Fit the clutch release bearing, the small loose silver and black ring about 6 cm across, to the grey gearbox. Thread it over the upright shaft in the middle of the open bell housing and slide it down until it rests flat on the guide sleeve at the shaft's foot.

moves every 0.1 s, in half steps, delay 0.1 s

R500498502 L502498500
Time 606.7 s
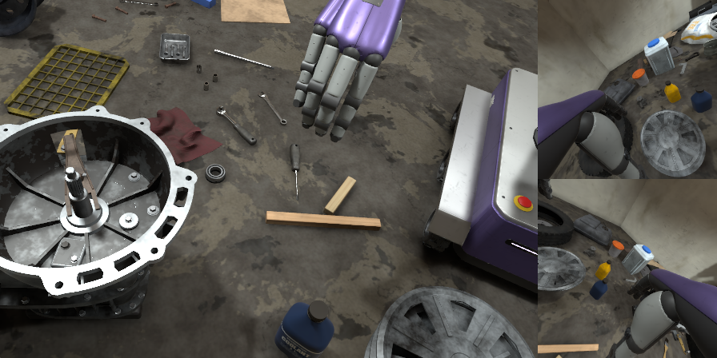C551 R560636413500600500460500408168t526482716i537682718m507683719r478684713l451681680e592560567 L669625332500600500541500591168t526518716i537318718m507317719r478316713l451319680e772628393

hold
Ri501500500m501500500r500482502l500496502
Ri503500500m502500500r501428488l503461511 L500498502
Ri504500500m503500500r503397448l510407492
Rm503500500r504413407l513394444
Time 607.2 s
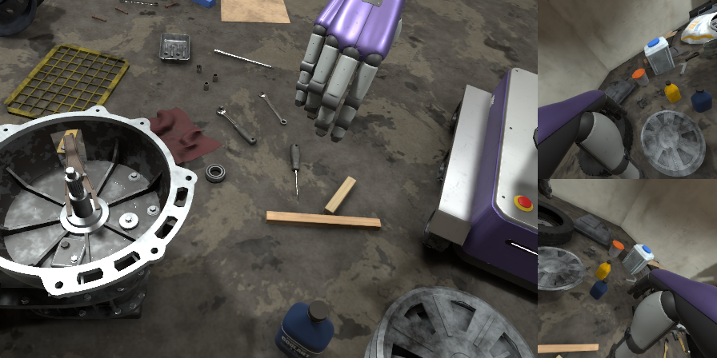C551 R560636413500600500460500409168t526482716i540682718m509683719r479609698l455634691e592560566 L669625332500600500540500591168t526518716i537318718m507317719r478316713l451319680e772628393

Rr504461420l509433421
Rl502481438
Rl500501476
Rt500501500i501498501m500499500r500500496l501502491
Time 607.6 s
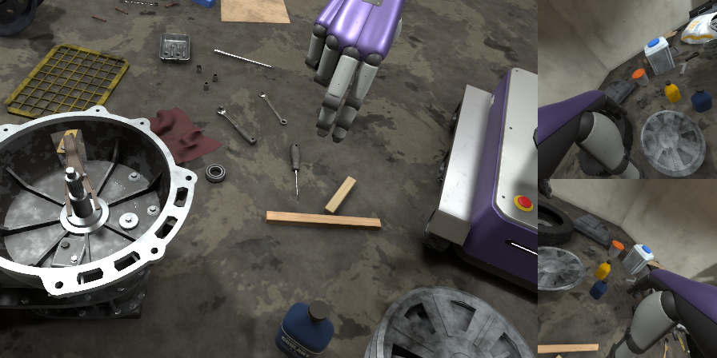C551 R560636413500600500460500409168t526481716i541682718m511683719r483570618l462567610e592560566 L669625332500600500540500591168t526518716i537318718m507317719r478316713l451319680e772628393

R494508507500502500500t500509502i501488501m500491500l501502494
R484524515500504500500t500514502i500485501m500488500
R470544521498508500500t500514501m500488500
R460558527498512500500i500490499m500488500
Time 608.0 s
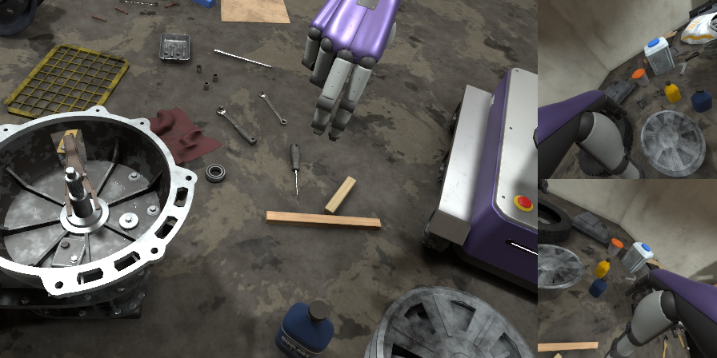C551 R557641416500600501457501410151t526493718i541667720m511672719r483570615l463569604e594561567 L669625332500600500540500591168t526518716i537318718m507317719r478316713l451319680e772628393

R451570533498516500500i500489500m500488500
R445580538500520502500i500488500m500488500
R440588543500526502500t500502498i500487500m500488500
R440588543500528502500t500510500i500488500m500488500
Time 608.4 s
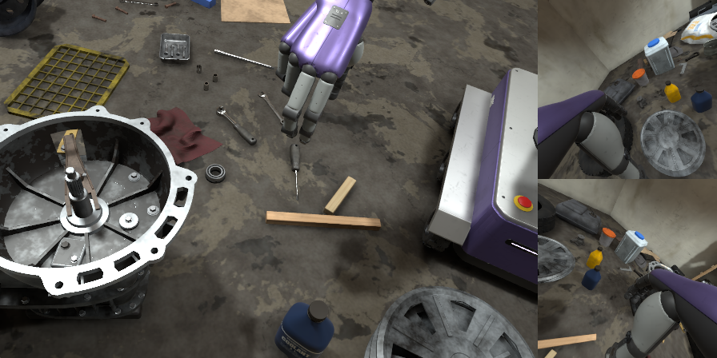C551 R545658423501600501444502417131t526498718i541653719m511656719r483570615l463569604e602568567 L669625332500600500540500591168t526518716i537318718m507317719r478316713l451319680e772628393

R440588543497530503500t500512500i500488500m500488500
R441586541499532506500t500511500i500488500m500488500
R442588541499532504500t500511500i500490500m500488500
R441588541499532504500t500511500i500495500m500495500
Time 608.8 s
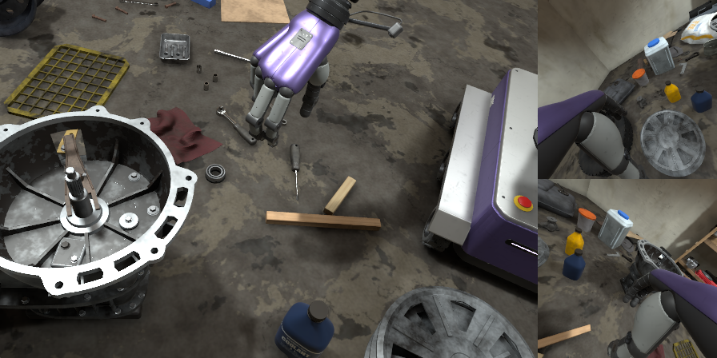C551 R532677431502600500427502431101t527512718i541637719m511641719r483570615l463569604e612582563 L669625332500600500540500591168t526518716i537318718m507317719r478316713l451319680e772628393

R442590541501532504500t500511500i500498500m500495500e545580451
R443590540501532506500t500511500i500499500m500497500e545582443
R444590536501532506500t500501500i500498500m500498500e544582437
R448592537501530506500t500508499i500494499m500494499r500501497l501500497
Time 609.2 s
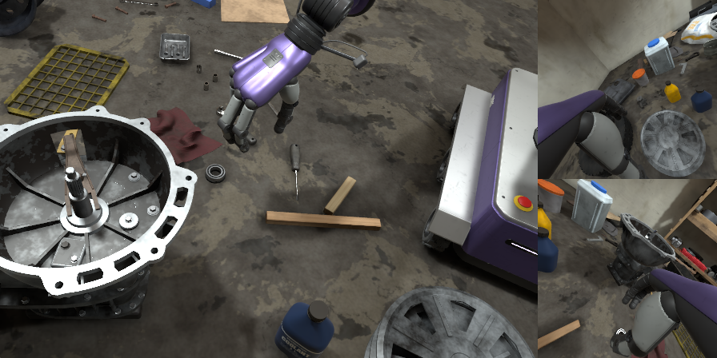C551 R520696440502600500414502450085t526525718i541635719m511636719r483570615l463569604e619595553 L669625332500600500540500591168t526518716i537318718m507317719r478316713l451319680e772628393

R448594537501528506500t500500499i500499500m500499500r500500501l501500500
R450596537501526506500t500509499i500497500m500496499r500500498l501500499
R451598533501522506500t500501501i500503501m500502501r500500502l500500502
R453598532502518507500
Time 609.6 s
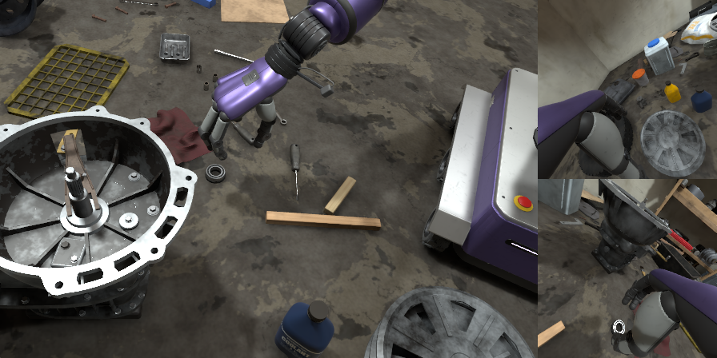C551 R509717447503600499406502466077t527530717i541632719m511633719r483570614l463569603e623607541 L669625332500600500540500591168t526518716i537318718m507317719r478316713l451319680e772628393

R458596529502514507500i500503500
R463592526501508506500
R472580522
R477566517
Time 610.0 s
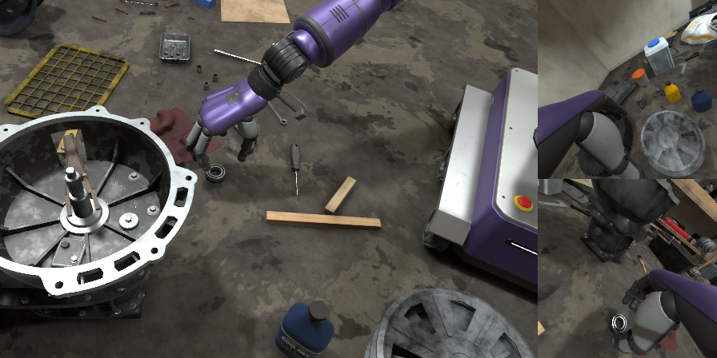C551 R501737452503600500404502471081t526528718i541635719m511635720r483571616l462569604e619613531 L669625332500600500540500591168t526518716i537318718m507317719r478316713l451319680e772628393

R485546511
R490530506
R495516503
R498506501
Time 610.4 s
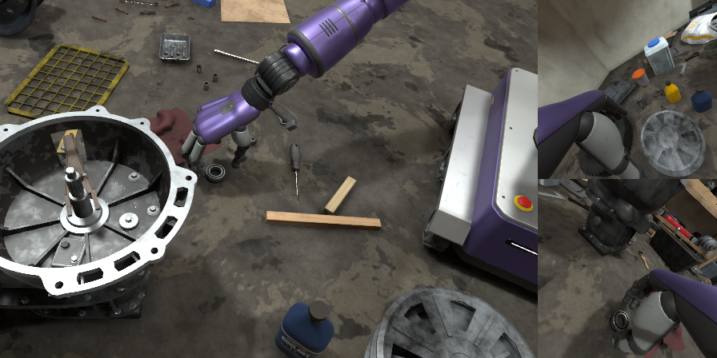C551 R498745454501600499404501472081t526528718i541635719m511635720r483571616l462569604e618615527 L669625332500600500540500591168t526518716i537318718m507317719r478316713l451319680e772627393

hold
hold
Rt500502500i500499500m500498500
R500500502t500506500i500495500m500494500
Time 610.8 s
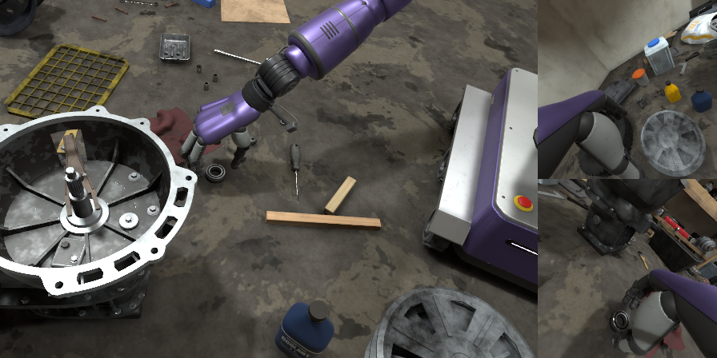C551 R498746454500600500404500472080t526529718i541635719m511634720r483571616l462569604e619615526 L669625332500600500540500591168t526518716i537318718m507317719r478316713l451319680e772627393

R499504506
R498508508t500505500i500495500
R499508506t500503499i500499500m500498499l501500499
R499506504i500498500l501500500
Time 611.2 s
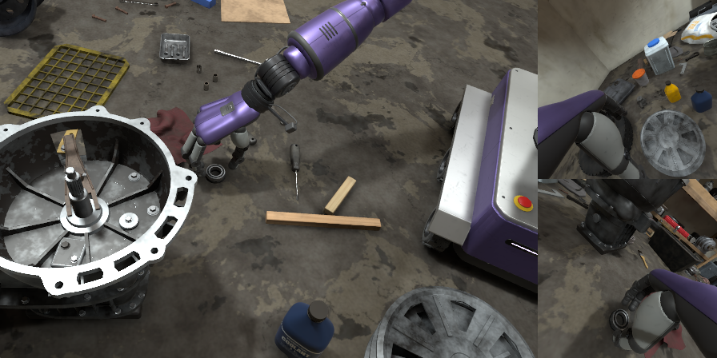C551 R497747455500600500404500472068t527535718i541629719m511629720r483571616l463569604e618615526 L669625332500600500540500591168t526518716i537318718m507317719r478316713l451319680e772627393

R500508502t500503499m500498499r500500499l501500499
R500510502t500506499i500496499m500497499r500500495l500500496
R500510500t500499500i500499500m501501500r500499500l500499500
R500508500r500500502l500500501
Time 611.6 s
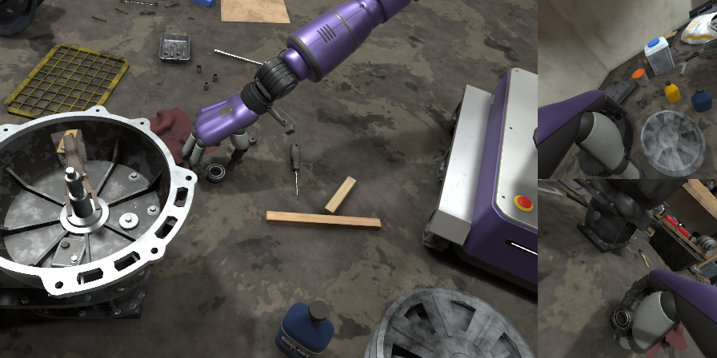C551 R497749455500600500404500472061t527539717i541627719m511626718r483570613l463568602e618616525 L669625332500600500540500591168t526518716i537318718m507317719r478316713l451319680e772627393

R500510500r500500503
R501510502
R502510500
R500508500
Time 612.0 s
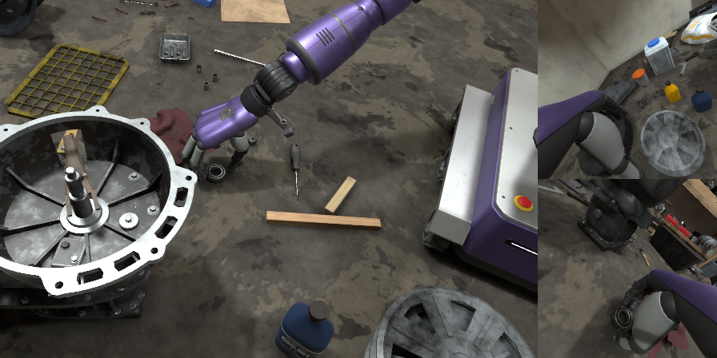C551 R498752455500600500404500472067t526536717i541628719m511628719r483570616l463569604e617616523 L669625332500600500540500591168t526518716i537318718m507317719r478316713l451319680e772627393

R498510500
R500510500
R502498500i500501500
Rt500502501
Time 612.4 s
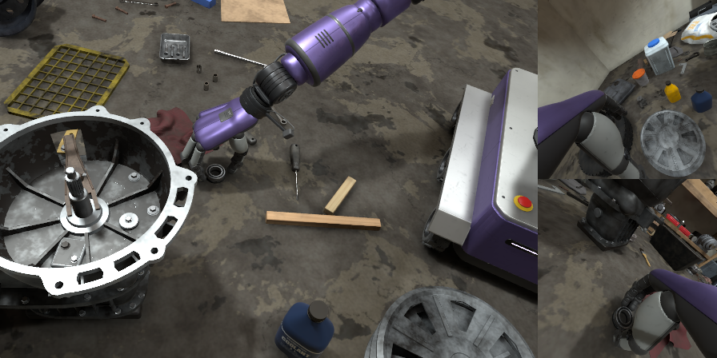C551 R497753455500600500404500472067t526535717i541627719m511628719r483570616l463569604e617617523 L669625332500600500540500591168t526518716i537318718m507317719r478316713l451319680e772627393

Ri501501500
hold
hold
hold
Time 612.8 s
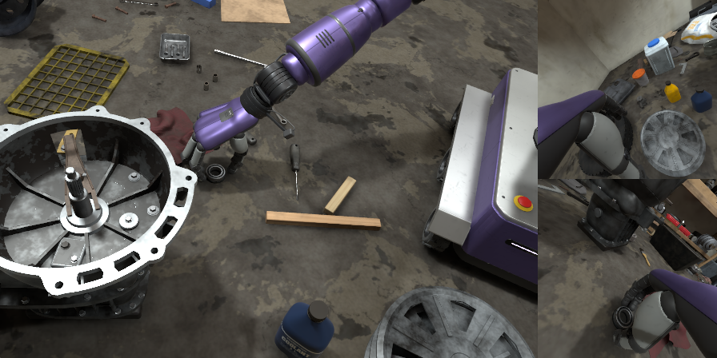C551 R497753455500600500404500472067t526535718i542628719m511628719r483570616l463569604e617617523 L669625332500600500540500591168t526518716i537318718m507317719r478316713l451319680e772627393

Rt500508499i500495500m500495500
Rt500514499i500488500m500489500
Rm500489500
Rt500511500i499489500m500489500
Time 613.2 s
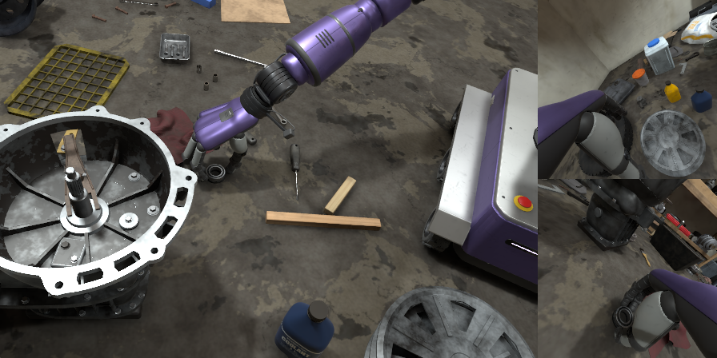C551 R497752455500600500404500472051t526544718i542620720m511620719r483570616l463569604e617617523 L669625332500600500540500591168t526518716i537318718m507317719r478316713l451319680e772627393

R500500502t501504499i499498499m499500500r500500499
Rt502513497i498495498m499498498r500500495l501501496
Rt502523494i498491497m499494496
Rm500492497r500500495l501501496
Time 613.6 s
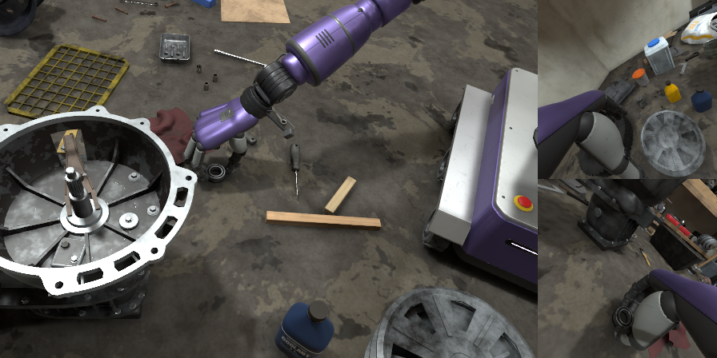C551 R497753455500600500404500472049t526545718i541620719m511619718r483570612l463569601e617617523 L669625332500600500540500591168t526518716i537318718m507317719r478316713l451319680e772627393

Rt502523494i499487497m500490497r500500495l501501496
Rr500501495l501501496
Rr500501495l501501496
Rr499501495l500501496
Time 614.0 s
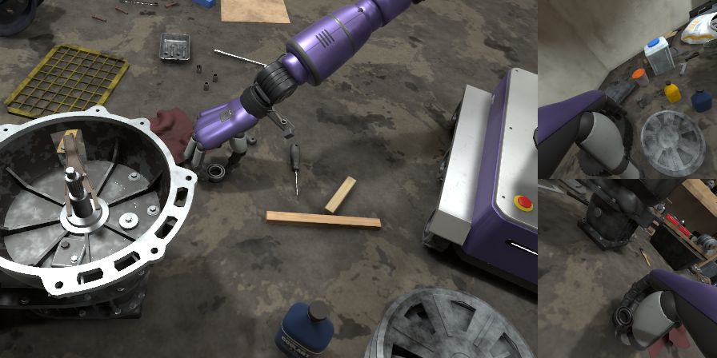C551 R497753455500600500404500472048t526546717i542620719m511619718r483571606l463571596e617617523 L669625332500600500540500591168t526518716i537318718m507317719r478316713l451319680e772627393

hold
R500492500t501522495i498487497r499501495l500501496
R500474500
R498450500r500502497l500501497
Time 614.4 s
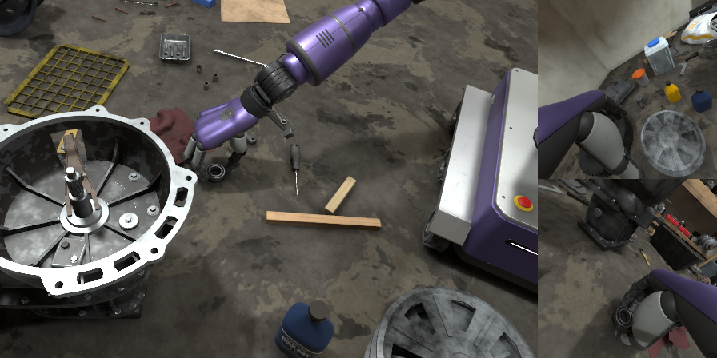C551 R497751455500600500404500472048t526546717i542620719m511619718r483571601l462572591e618616524 L669626332500600500540500591168t526518716i537318718m507317719r478316713l451319680e772627393

R497424497
R493410494r500503498l500501498
R486398490
R479390487
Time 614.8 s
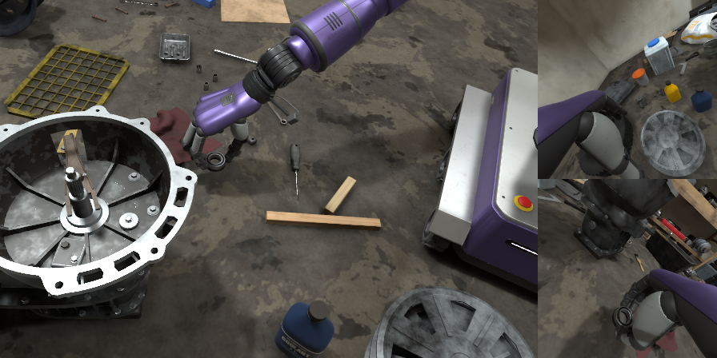C551 R496733454498600500404498473048t526546717i542620719m511619718r483574598l461573589e620613532 L669625332500600500540500591168t526518716i537318718m507317719r478316713l451319680e772627393

R471386483
R468388480
R466390477
R466390479e439466512
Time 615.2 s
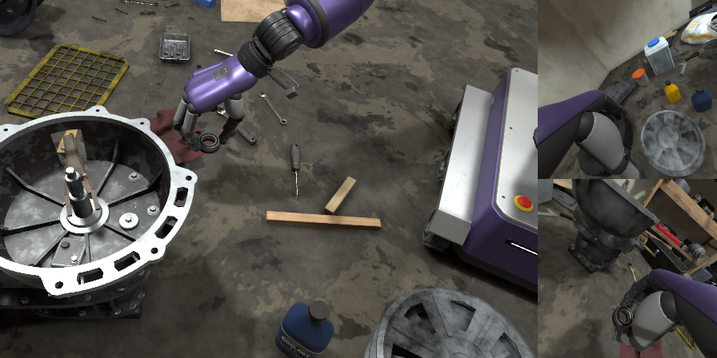C551 R490710451499600500404499473048t526546717i541620719m511619718r483574598l461573589e614607538 L669625332500600500540500591168t526518716i537318718m507317719r478316713l451319680e772627393

R464386477e436466509
R464386479e435468505
R466388479e436468501
R466388479e435468496
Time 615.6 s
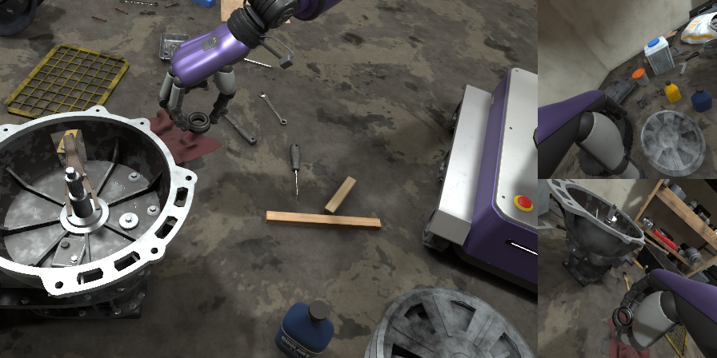C551 R482687446499600500404499473048t526546717i541620719m511619718r483574598l461573589e605600541 L669626332500600500540500591168t526518716i537318718m507317719r478316713l451319680e772627393

R466386477e432468492
R466388477e431468489
R465388475e428466484
R464390471
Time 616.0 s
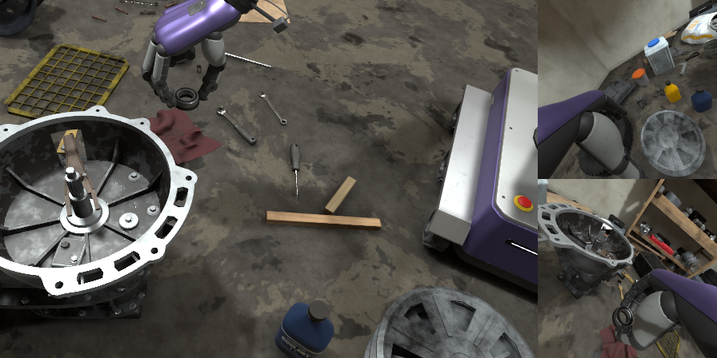C551 R475664441499600500404499472048t526546717i541620719m511619718r483574598l461573589e594593541 L669625332500600500540500591168t526518716i537318718m507317719r478316713l451319680e772627393

R460394461
R458402453
R453408439
R452420428
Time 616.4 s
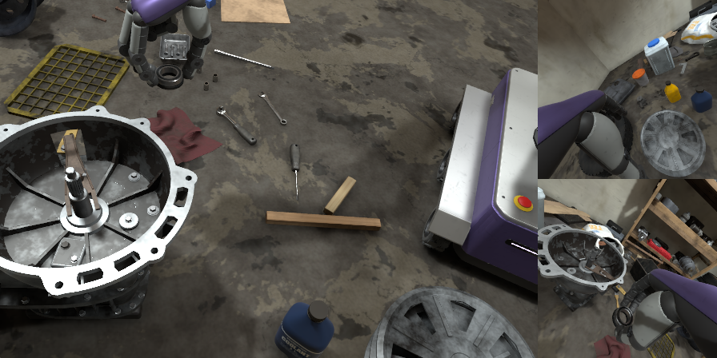C551 R467644431500600500404500472048t526546717i541620719m511619718r483574598l461573589e579587534 L669625332500600500540500591168t526518716i537318718m507317719r478316713l451319680e772627393

R451438416e404460429
R453456408
R455470407
R459480408e432466424
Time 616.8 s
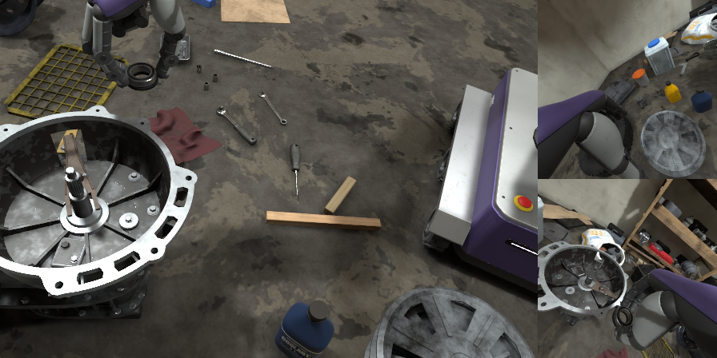C551 R457635412502600502404503472048t526546717i541620719m511619718r483574598l461573589e560579519 L669625332500600500540500591168t526518716i537318718m507317719r478316713l451319680e772628393

R464492413e445472431
R467498418e462490429
R472504421
R472504423
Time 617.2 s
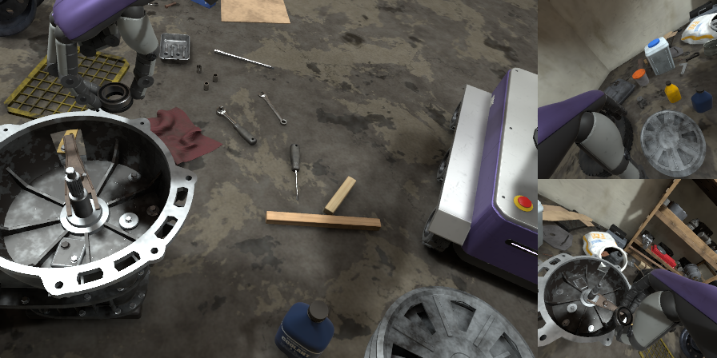C551 R449635394503600503404504472048t526546717i541620719m511619718r483574598l461573589e549573504 L669625332500600500540500591168t526518716i537318718m507317719r478316713l451319680e772628393

R472504423t500522494r499501499
R472506421
R472508419
R473506423
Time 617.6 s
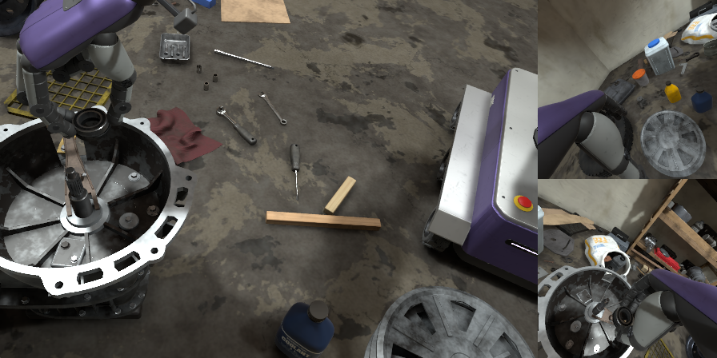C551 R442636378503600503404504472048t525546717i541620719m511619719r482575598l461573589e546575486 L669625332500600500540500591168t526518716i537318718m507317719r478316713l451319680e772628393

R477504433
R482504446
R491502463
R495500478
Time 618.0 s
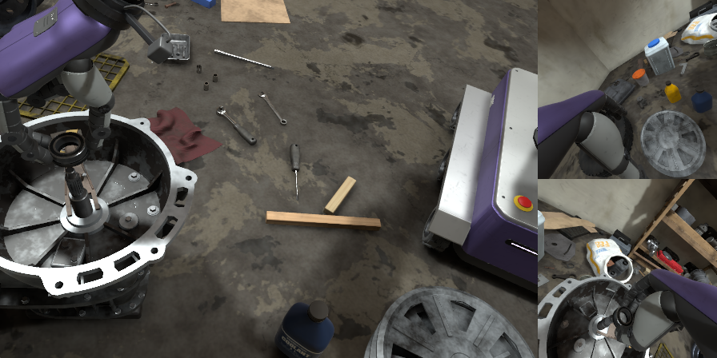C551 R438638366502600502404503472048t525546717i541620719m511619719r482575598l461573589e545575472 L669625332500600500540500591168t526518716i537318718m507317719r478316713l451319680e772628393

R500498490
hold
hold
hold
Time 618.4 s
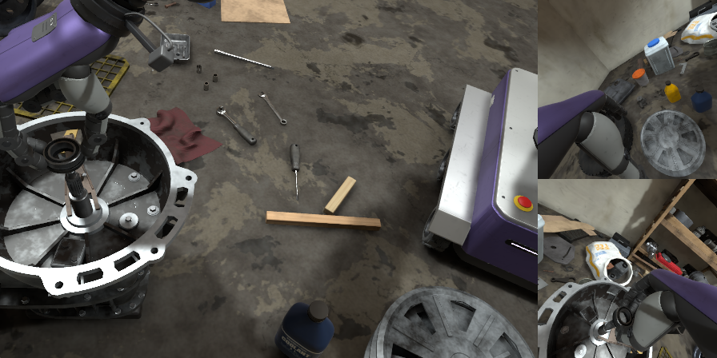C551 R437638365500600500404500472048t525546717i541620719m511619719r482575598l461573589e546576473 L669625332500600500540500591168t526518716i537318718m507317719r478316713l451319680e772627393

hold
hold
hold
hold
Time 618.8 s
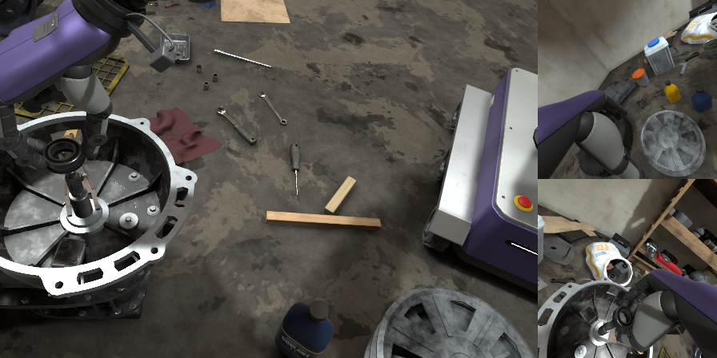C551 R437638365500600500404500472048t525546717i541620719m511619719r482575598l461573589e546576473 L669625332500600500540500591168t526518716i537318718m507317719r478316713l451319680e772627393

R503496505t502522495
hold
hold
hold
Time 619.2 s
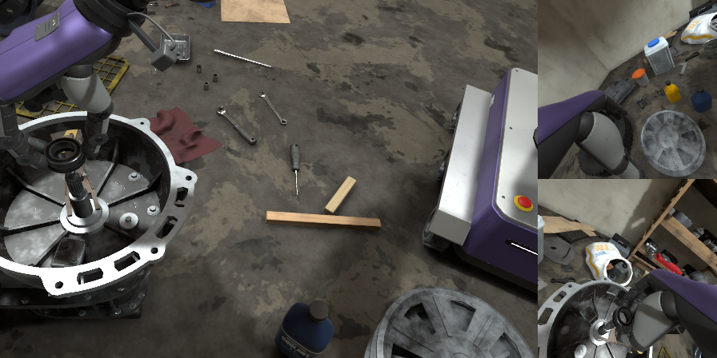C551 R438638365500600500404500472048t525546717i541620719m511619719r482575598l461573589e546577473 L669625332500600500540500591168t526518716i537318718m507317719r478316713l451319680e772627393

R501510502
R503522503
R503536503
R503542503
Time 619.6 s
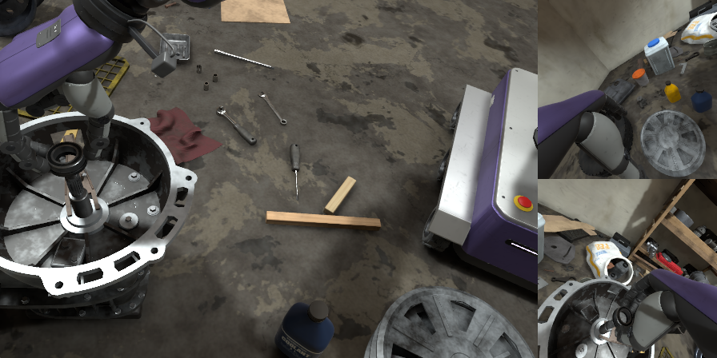C551 R438642365500600500404500472048t525546717i541620719m511619719r482575598l461573589e547578473 L669625332500600500540500591168t526518716i537318718m507317719r478316713l451319680e772627393

R501544502
R502546500
R502544500
R502540500
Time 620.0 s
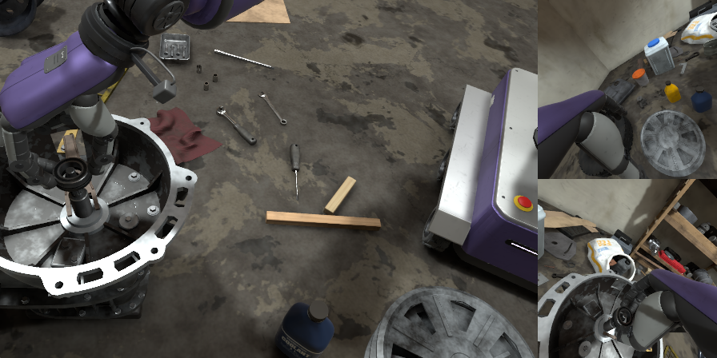C551 R438653365501600500404501472048t525546717i541620719m511619719r482575598l461573589e549581471 L669625332500600500540500591168t526518716i537318718m507317719r478316713l451319680e772628393

R501530502
R501522502
R501514502
R501508502
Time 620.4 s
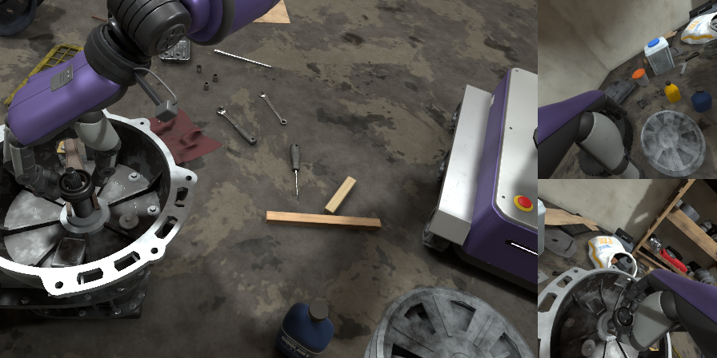C551 R438659365500600500404500472048t525546717i541620719m511619719r482575598l461573589e550583470 L669625332500600500540500591168t526518716i537318718m507317719r478316713l451319680e772627393

R501502502
hold
hold
hold
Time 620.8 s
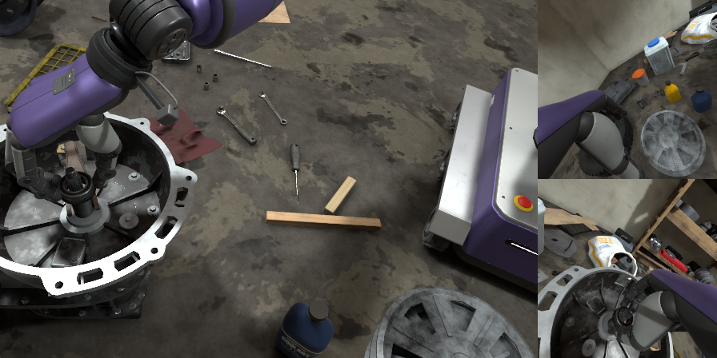C551 R438660365500600500404500472048t525546717i541620719m511619719r482575598l461573589e550584471 L669625332500600500540500591168t526518716i537318718m507317719r478316713l451319680e772627393

hold
R500498500
R500500500
R502502500t503522495i499486497
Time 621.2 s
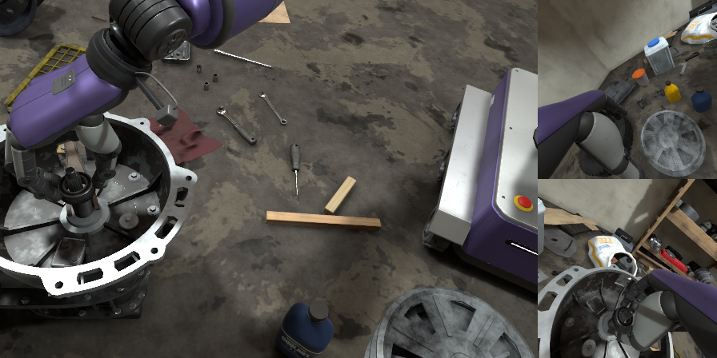C551 R438660365500600500404500472048t525546717i541620719m511619719r482575598l461573589e550584470 L669625332500600500540500591168t526518716i537318718m507317719r478316713l451319680e772627393

R502504500
R502506500
R501508502
R501508502
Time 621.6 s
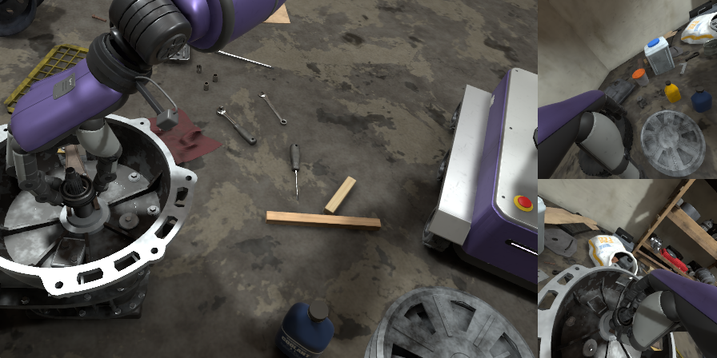C551 R438662365500600500404500472048t526545717i542619719m511619719r482575598l461573589e551584470 L669625332500600500540500591168t526518716i537318718m507317719r478316713l451319680e772627393

R501508502
R500508502
R500508502
R501508502
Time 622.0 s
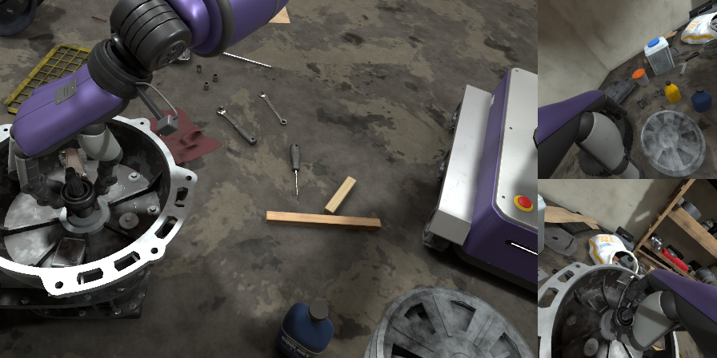C551 R438665365500600500404500472048t526545717i542619719m511619719r482575598l461573589e551585469 L669625332500600500540500591168t526518716i537318718m507317719r478316713l451319680e772627393

R501508502
R501508502
R502508500
R502508500
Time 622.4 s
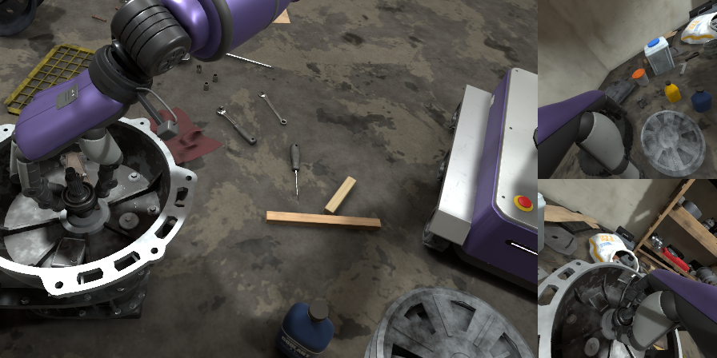C551 R438667365500600500404500472048t526545717i542619719m511619719r482575598l461573589e552586468 L669625332500600500540500591168t526518716i537318718m507317719r478316713l451319680e772627393

R502508500
R501508502
R501508502
R501508502e499498477
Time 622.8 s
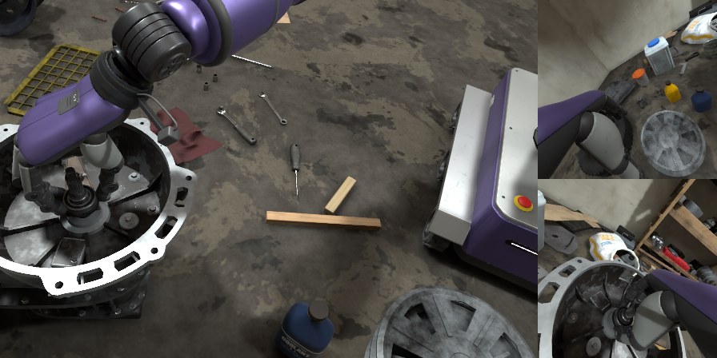C551 R438670365500600500404500472048t526545717i542619719m511619719r482575598l461573589e552586468 L669625332500600500540500591168t526518716i537318718m507317719r478316713l451319680e772627393

R502508500
R500506502
R501506502
R501508502
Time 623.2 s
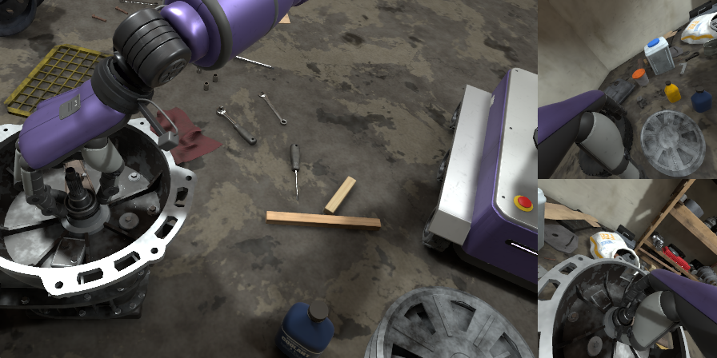C551 R438672365500600500404500472048t526545717i542619719m511619719r482575598l461573589e552586467 L669625332500600500540500591168t526518716i537318718m507317719r478316713l451319680e772627393

R502508500
R502506500
R501506502
R501508502
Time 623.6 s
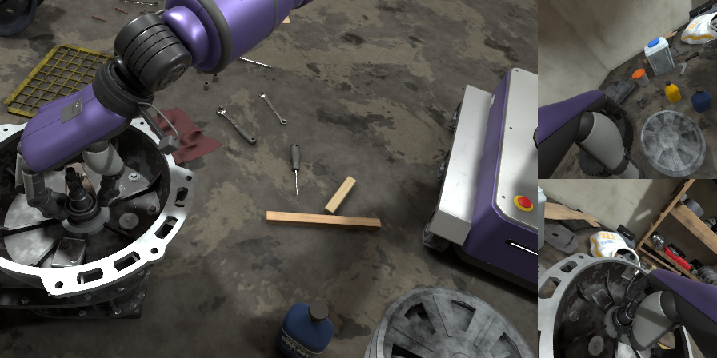C551 R438674365500600500404500472048t526545717i542619719m511619718r482575598l461573589e553587467 L669625332500600500540500591168t526518716i537318718m507317719r478316713l451319680e772627393

R502496500500500500500
R501496502
R501498502
hold
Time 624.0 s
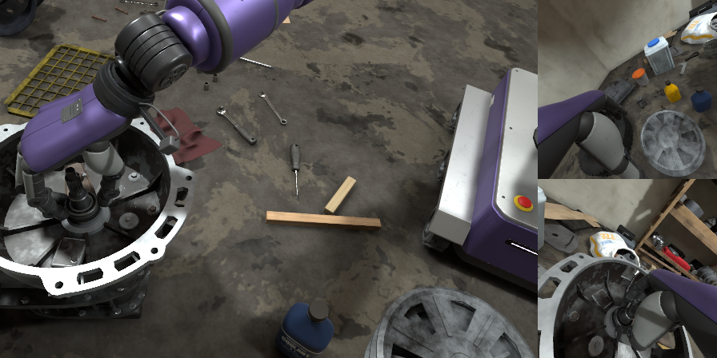C551 R438674365500600500404500472048t526545717i542619719m511619718r482575598l461573589e553587467 L669625332500600500540500591168t526518716i537318718m507317719r478316713l451319680e772627393

hold
hold
Rt503521495i498488497m500492497
R501498502t501509498i499495499m500496499
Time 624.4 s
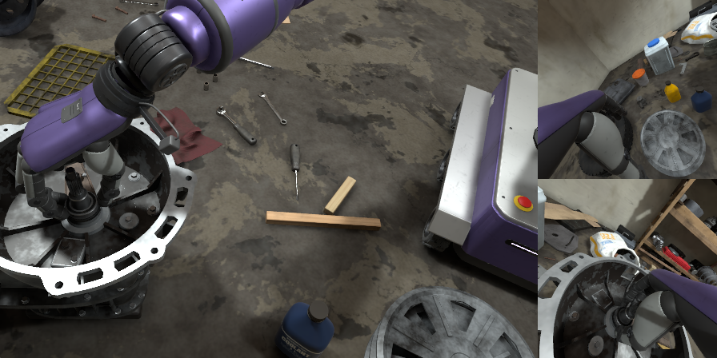C551 R438674365500600500404500472048t526545717i542619719m511619718r482575598l461573589e553587467 L669625332500600500540500591168t526518716i537318718m507317719r478316713l451319680e772627393

Rt500499500i500501500m500501500l500500501
Rt500498500i500502500m500502500l500500501
Rt500497500i500503500m500503500l501500500
Rt500497500i500504500m500504500l501500500
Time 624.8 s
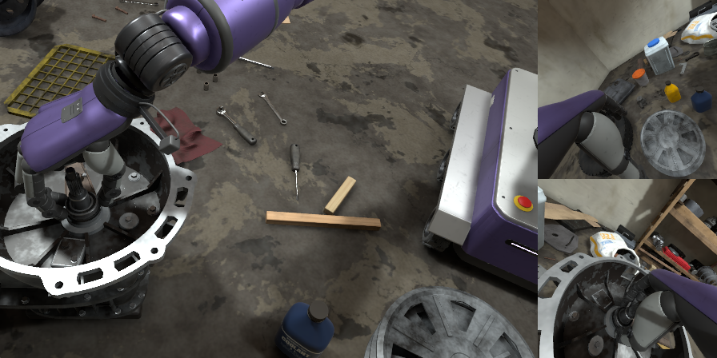C551 R438674365500600500404500472053t526542717i542622720m511621719r482575598l461573589e553587467 L669625332500600500540500591168t526518716i537318718m507317719r478316713l451319680e772627393

Rt500491500i500509500m500509500r500499503l501499503
Rt501491500i500508500m500508500r500496511l502495506
Rm500506500r500499508l502495508
Ri499502500r501499505l500499507
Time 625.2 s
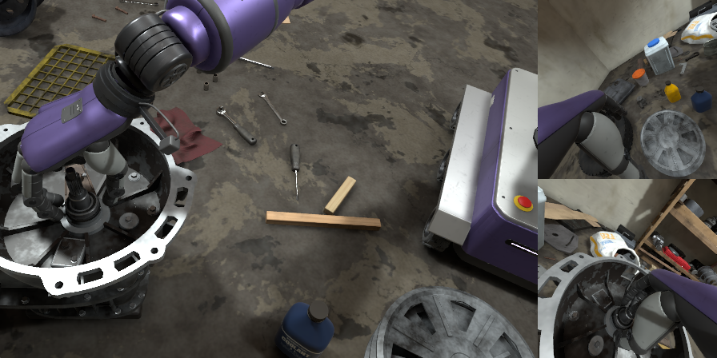C551 R438674365500600500404500472071t526533717i542630720m511630719r482572606l462569595e553587467 L669625332500600500540500591168t526518716i537318718m507317719r478316713l451319680e772627393

Rr501497506l500500505
R501486502r501497506
R501468502r499499507l501500503
R500448502r499500503l501500503
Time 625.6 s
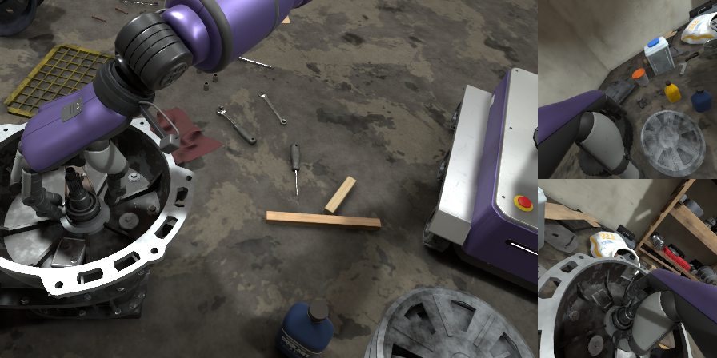C551 R438671365499600500404499472072t526533717i541631720m511631719r483570613l462569600e553586469 L669626332500600500540500591168t526518716i537318718m507317719r478316713l451319680e772627393

R500434502r499501503l501500503
R501420502
R501406502l501499502
R500398502
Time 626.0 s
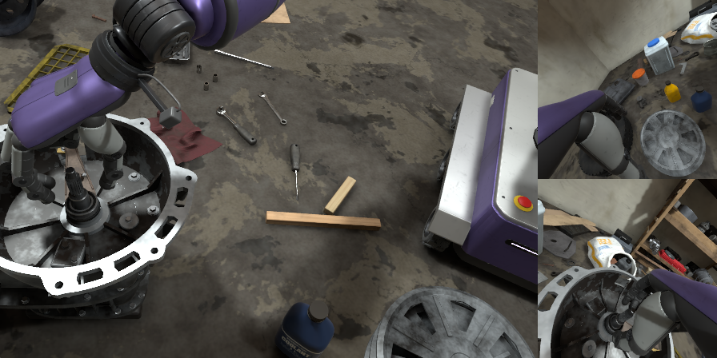C551 R438655365498600499404498472073t526533717i541631720m511631719r482570616l462569604e550583472 L669625332500600500540500591168t526518716i537318718m507317719r478316713l451319680e772627393

R500398502
R507400506
R518402511e479468495
R538416522
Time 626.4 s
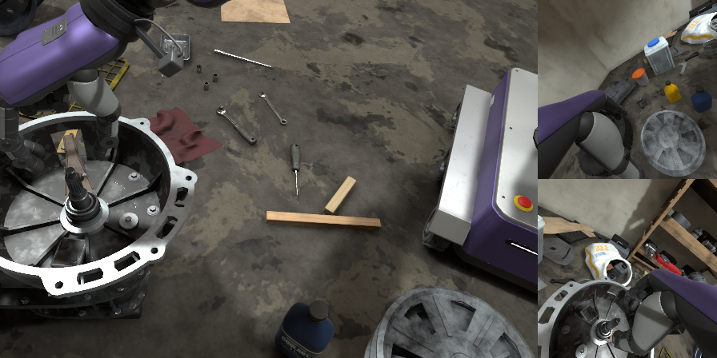C551 R440634365498600499404498472073t526533717i541631720m511631719r482570616l463568604e546576476 L669626332500600500540500591168t526518716i537318718m507317719r478316713l451319680e772627393

R562438534
R577464539
R578482542
R571492538
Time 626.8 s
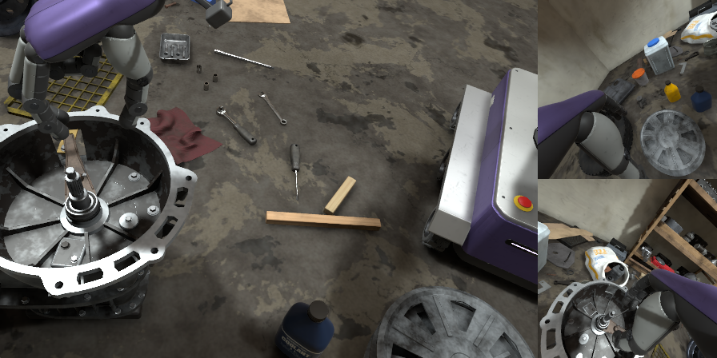C551 R454623372496600498404495472073t526533717i541631720m511631719r482570616l463568604e548576492 L669626332500600501541499591168t526518716i537318718m507317719r478316713l451319680e772627393

R560496531
R544498523
R531500516
R518500511
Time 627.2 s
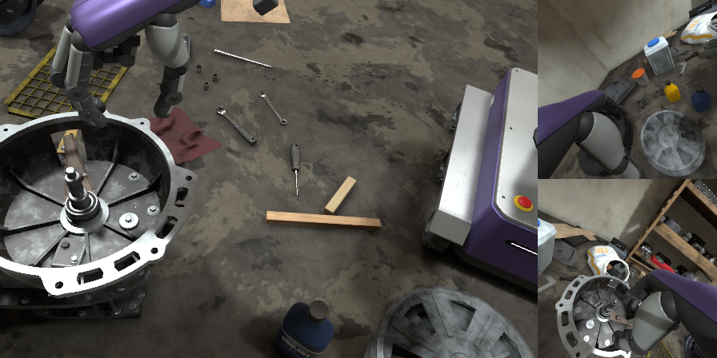C551 R464623377497600498404497472073t526533717i541631720m511631719r482570616l463568604e550577499 L669625332500600500540500591168t526518716i537318718m507317719r478316713l451319680e772627393

hold
hold
hold
hold
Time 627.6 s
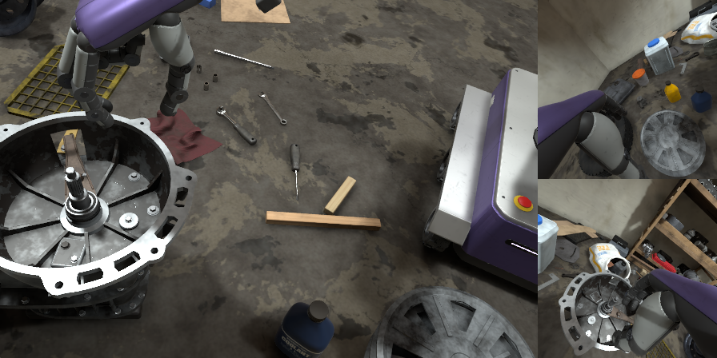C551 R465623378500600500404499472073t526533717i541631720m511631719r482570616l463568604e550576498 L669625332500600500540500591168t526518716i537318718m507317719r478316713l451319680e772627393

hold
hold
hold
hold
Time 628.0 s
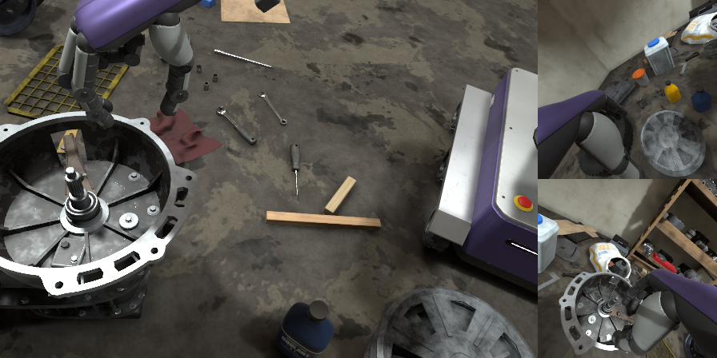C551 R465623378500600500404500472073t526533717i541631720m511631719r482570616l463568604e550576498 L669625332500600500540500591168t526518716i537318718m507317719r478316713l451319680e772627393

hold
hold
hold
hold
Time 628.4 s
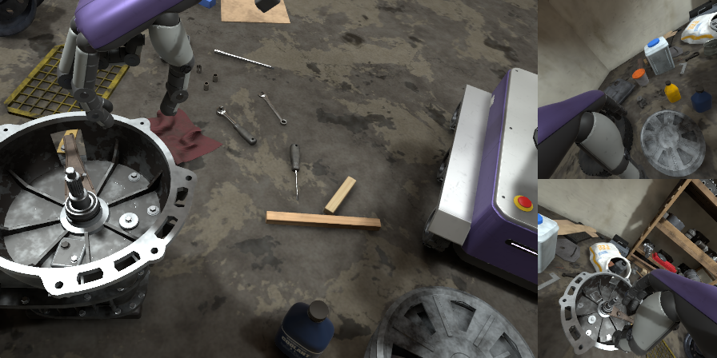C551 R465623378500600500404500472073t526533717i541631720m511631719r482570616l463568604e550576498 L669625332500600500540500591168t526518716i537318718m507317719r478316713l451319680e772627393

hold
hold
hold
hold
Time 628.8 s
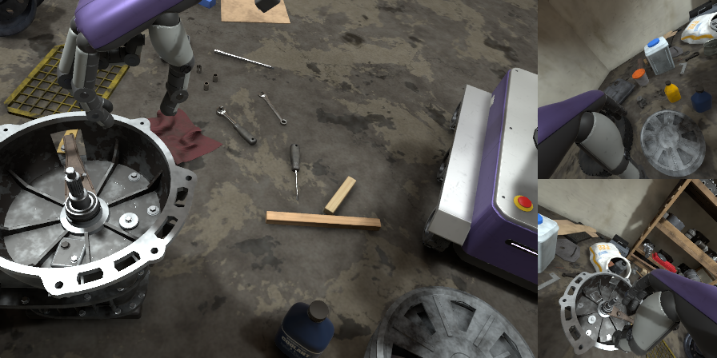C551 R465623378500600500404500472073t526533717i541631720m511631719r482570616l463568604e550576498 L669625332500600500540500591168t526518716i537318718m507317719r478316713l451319680e772627393

done
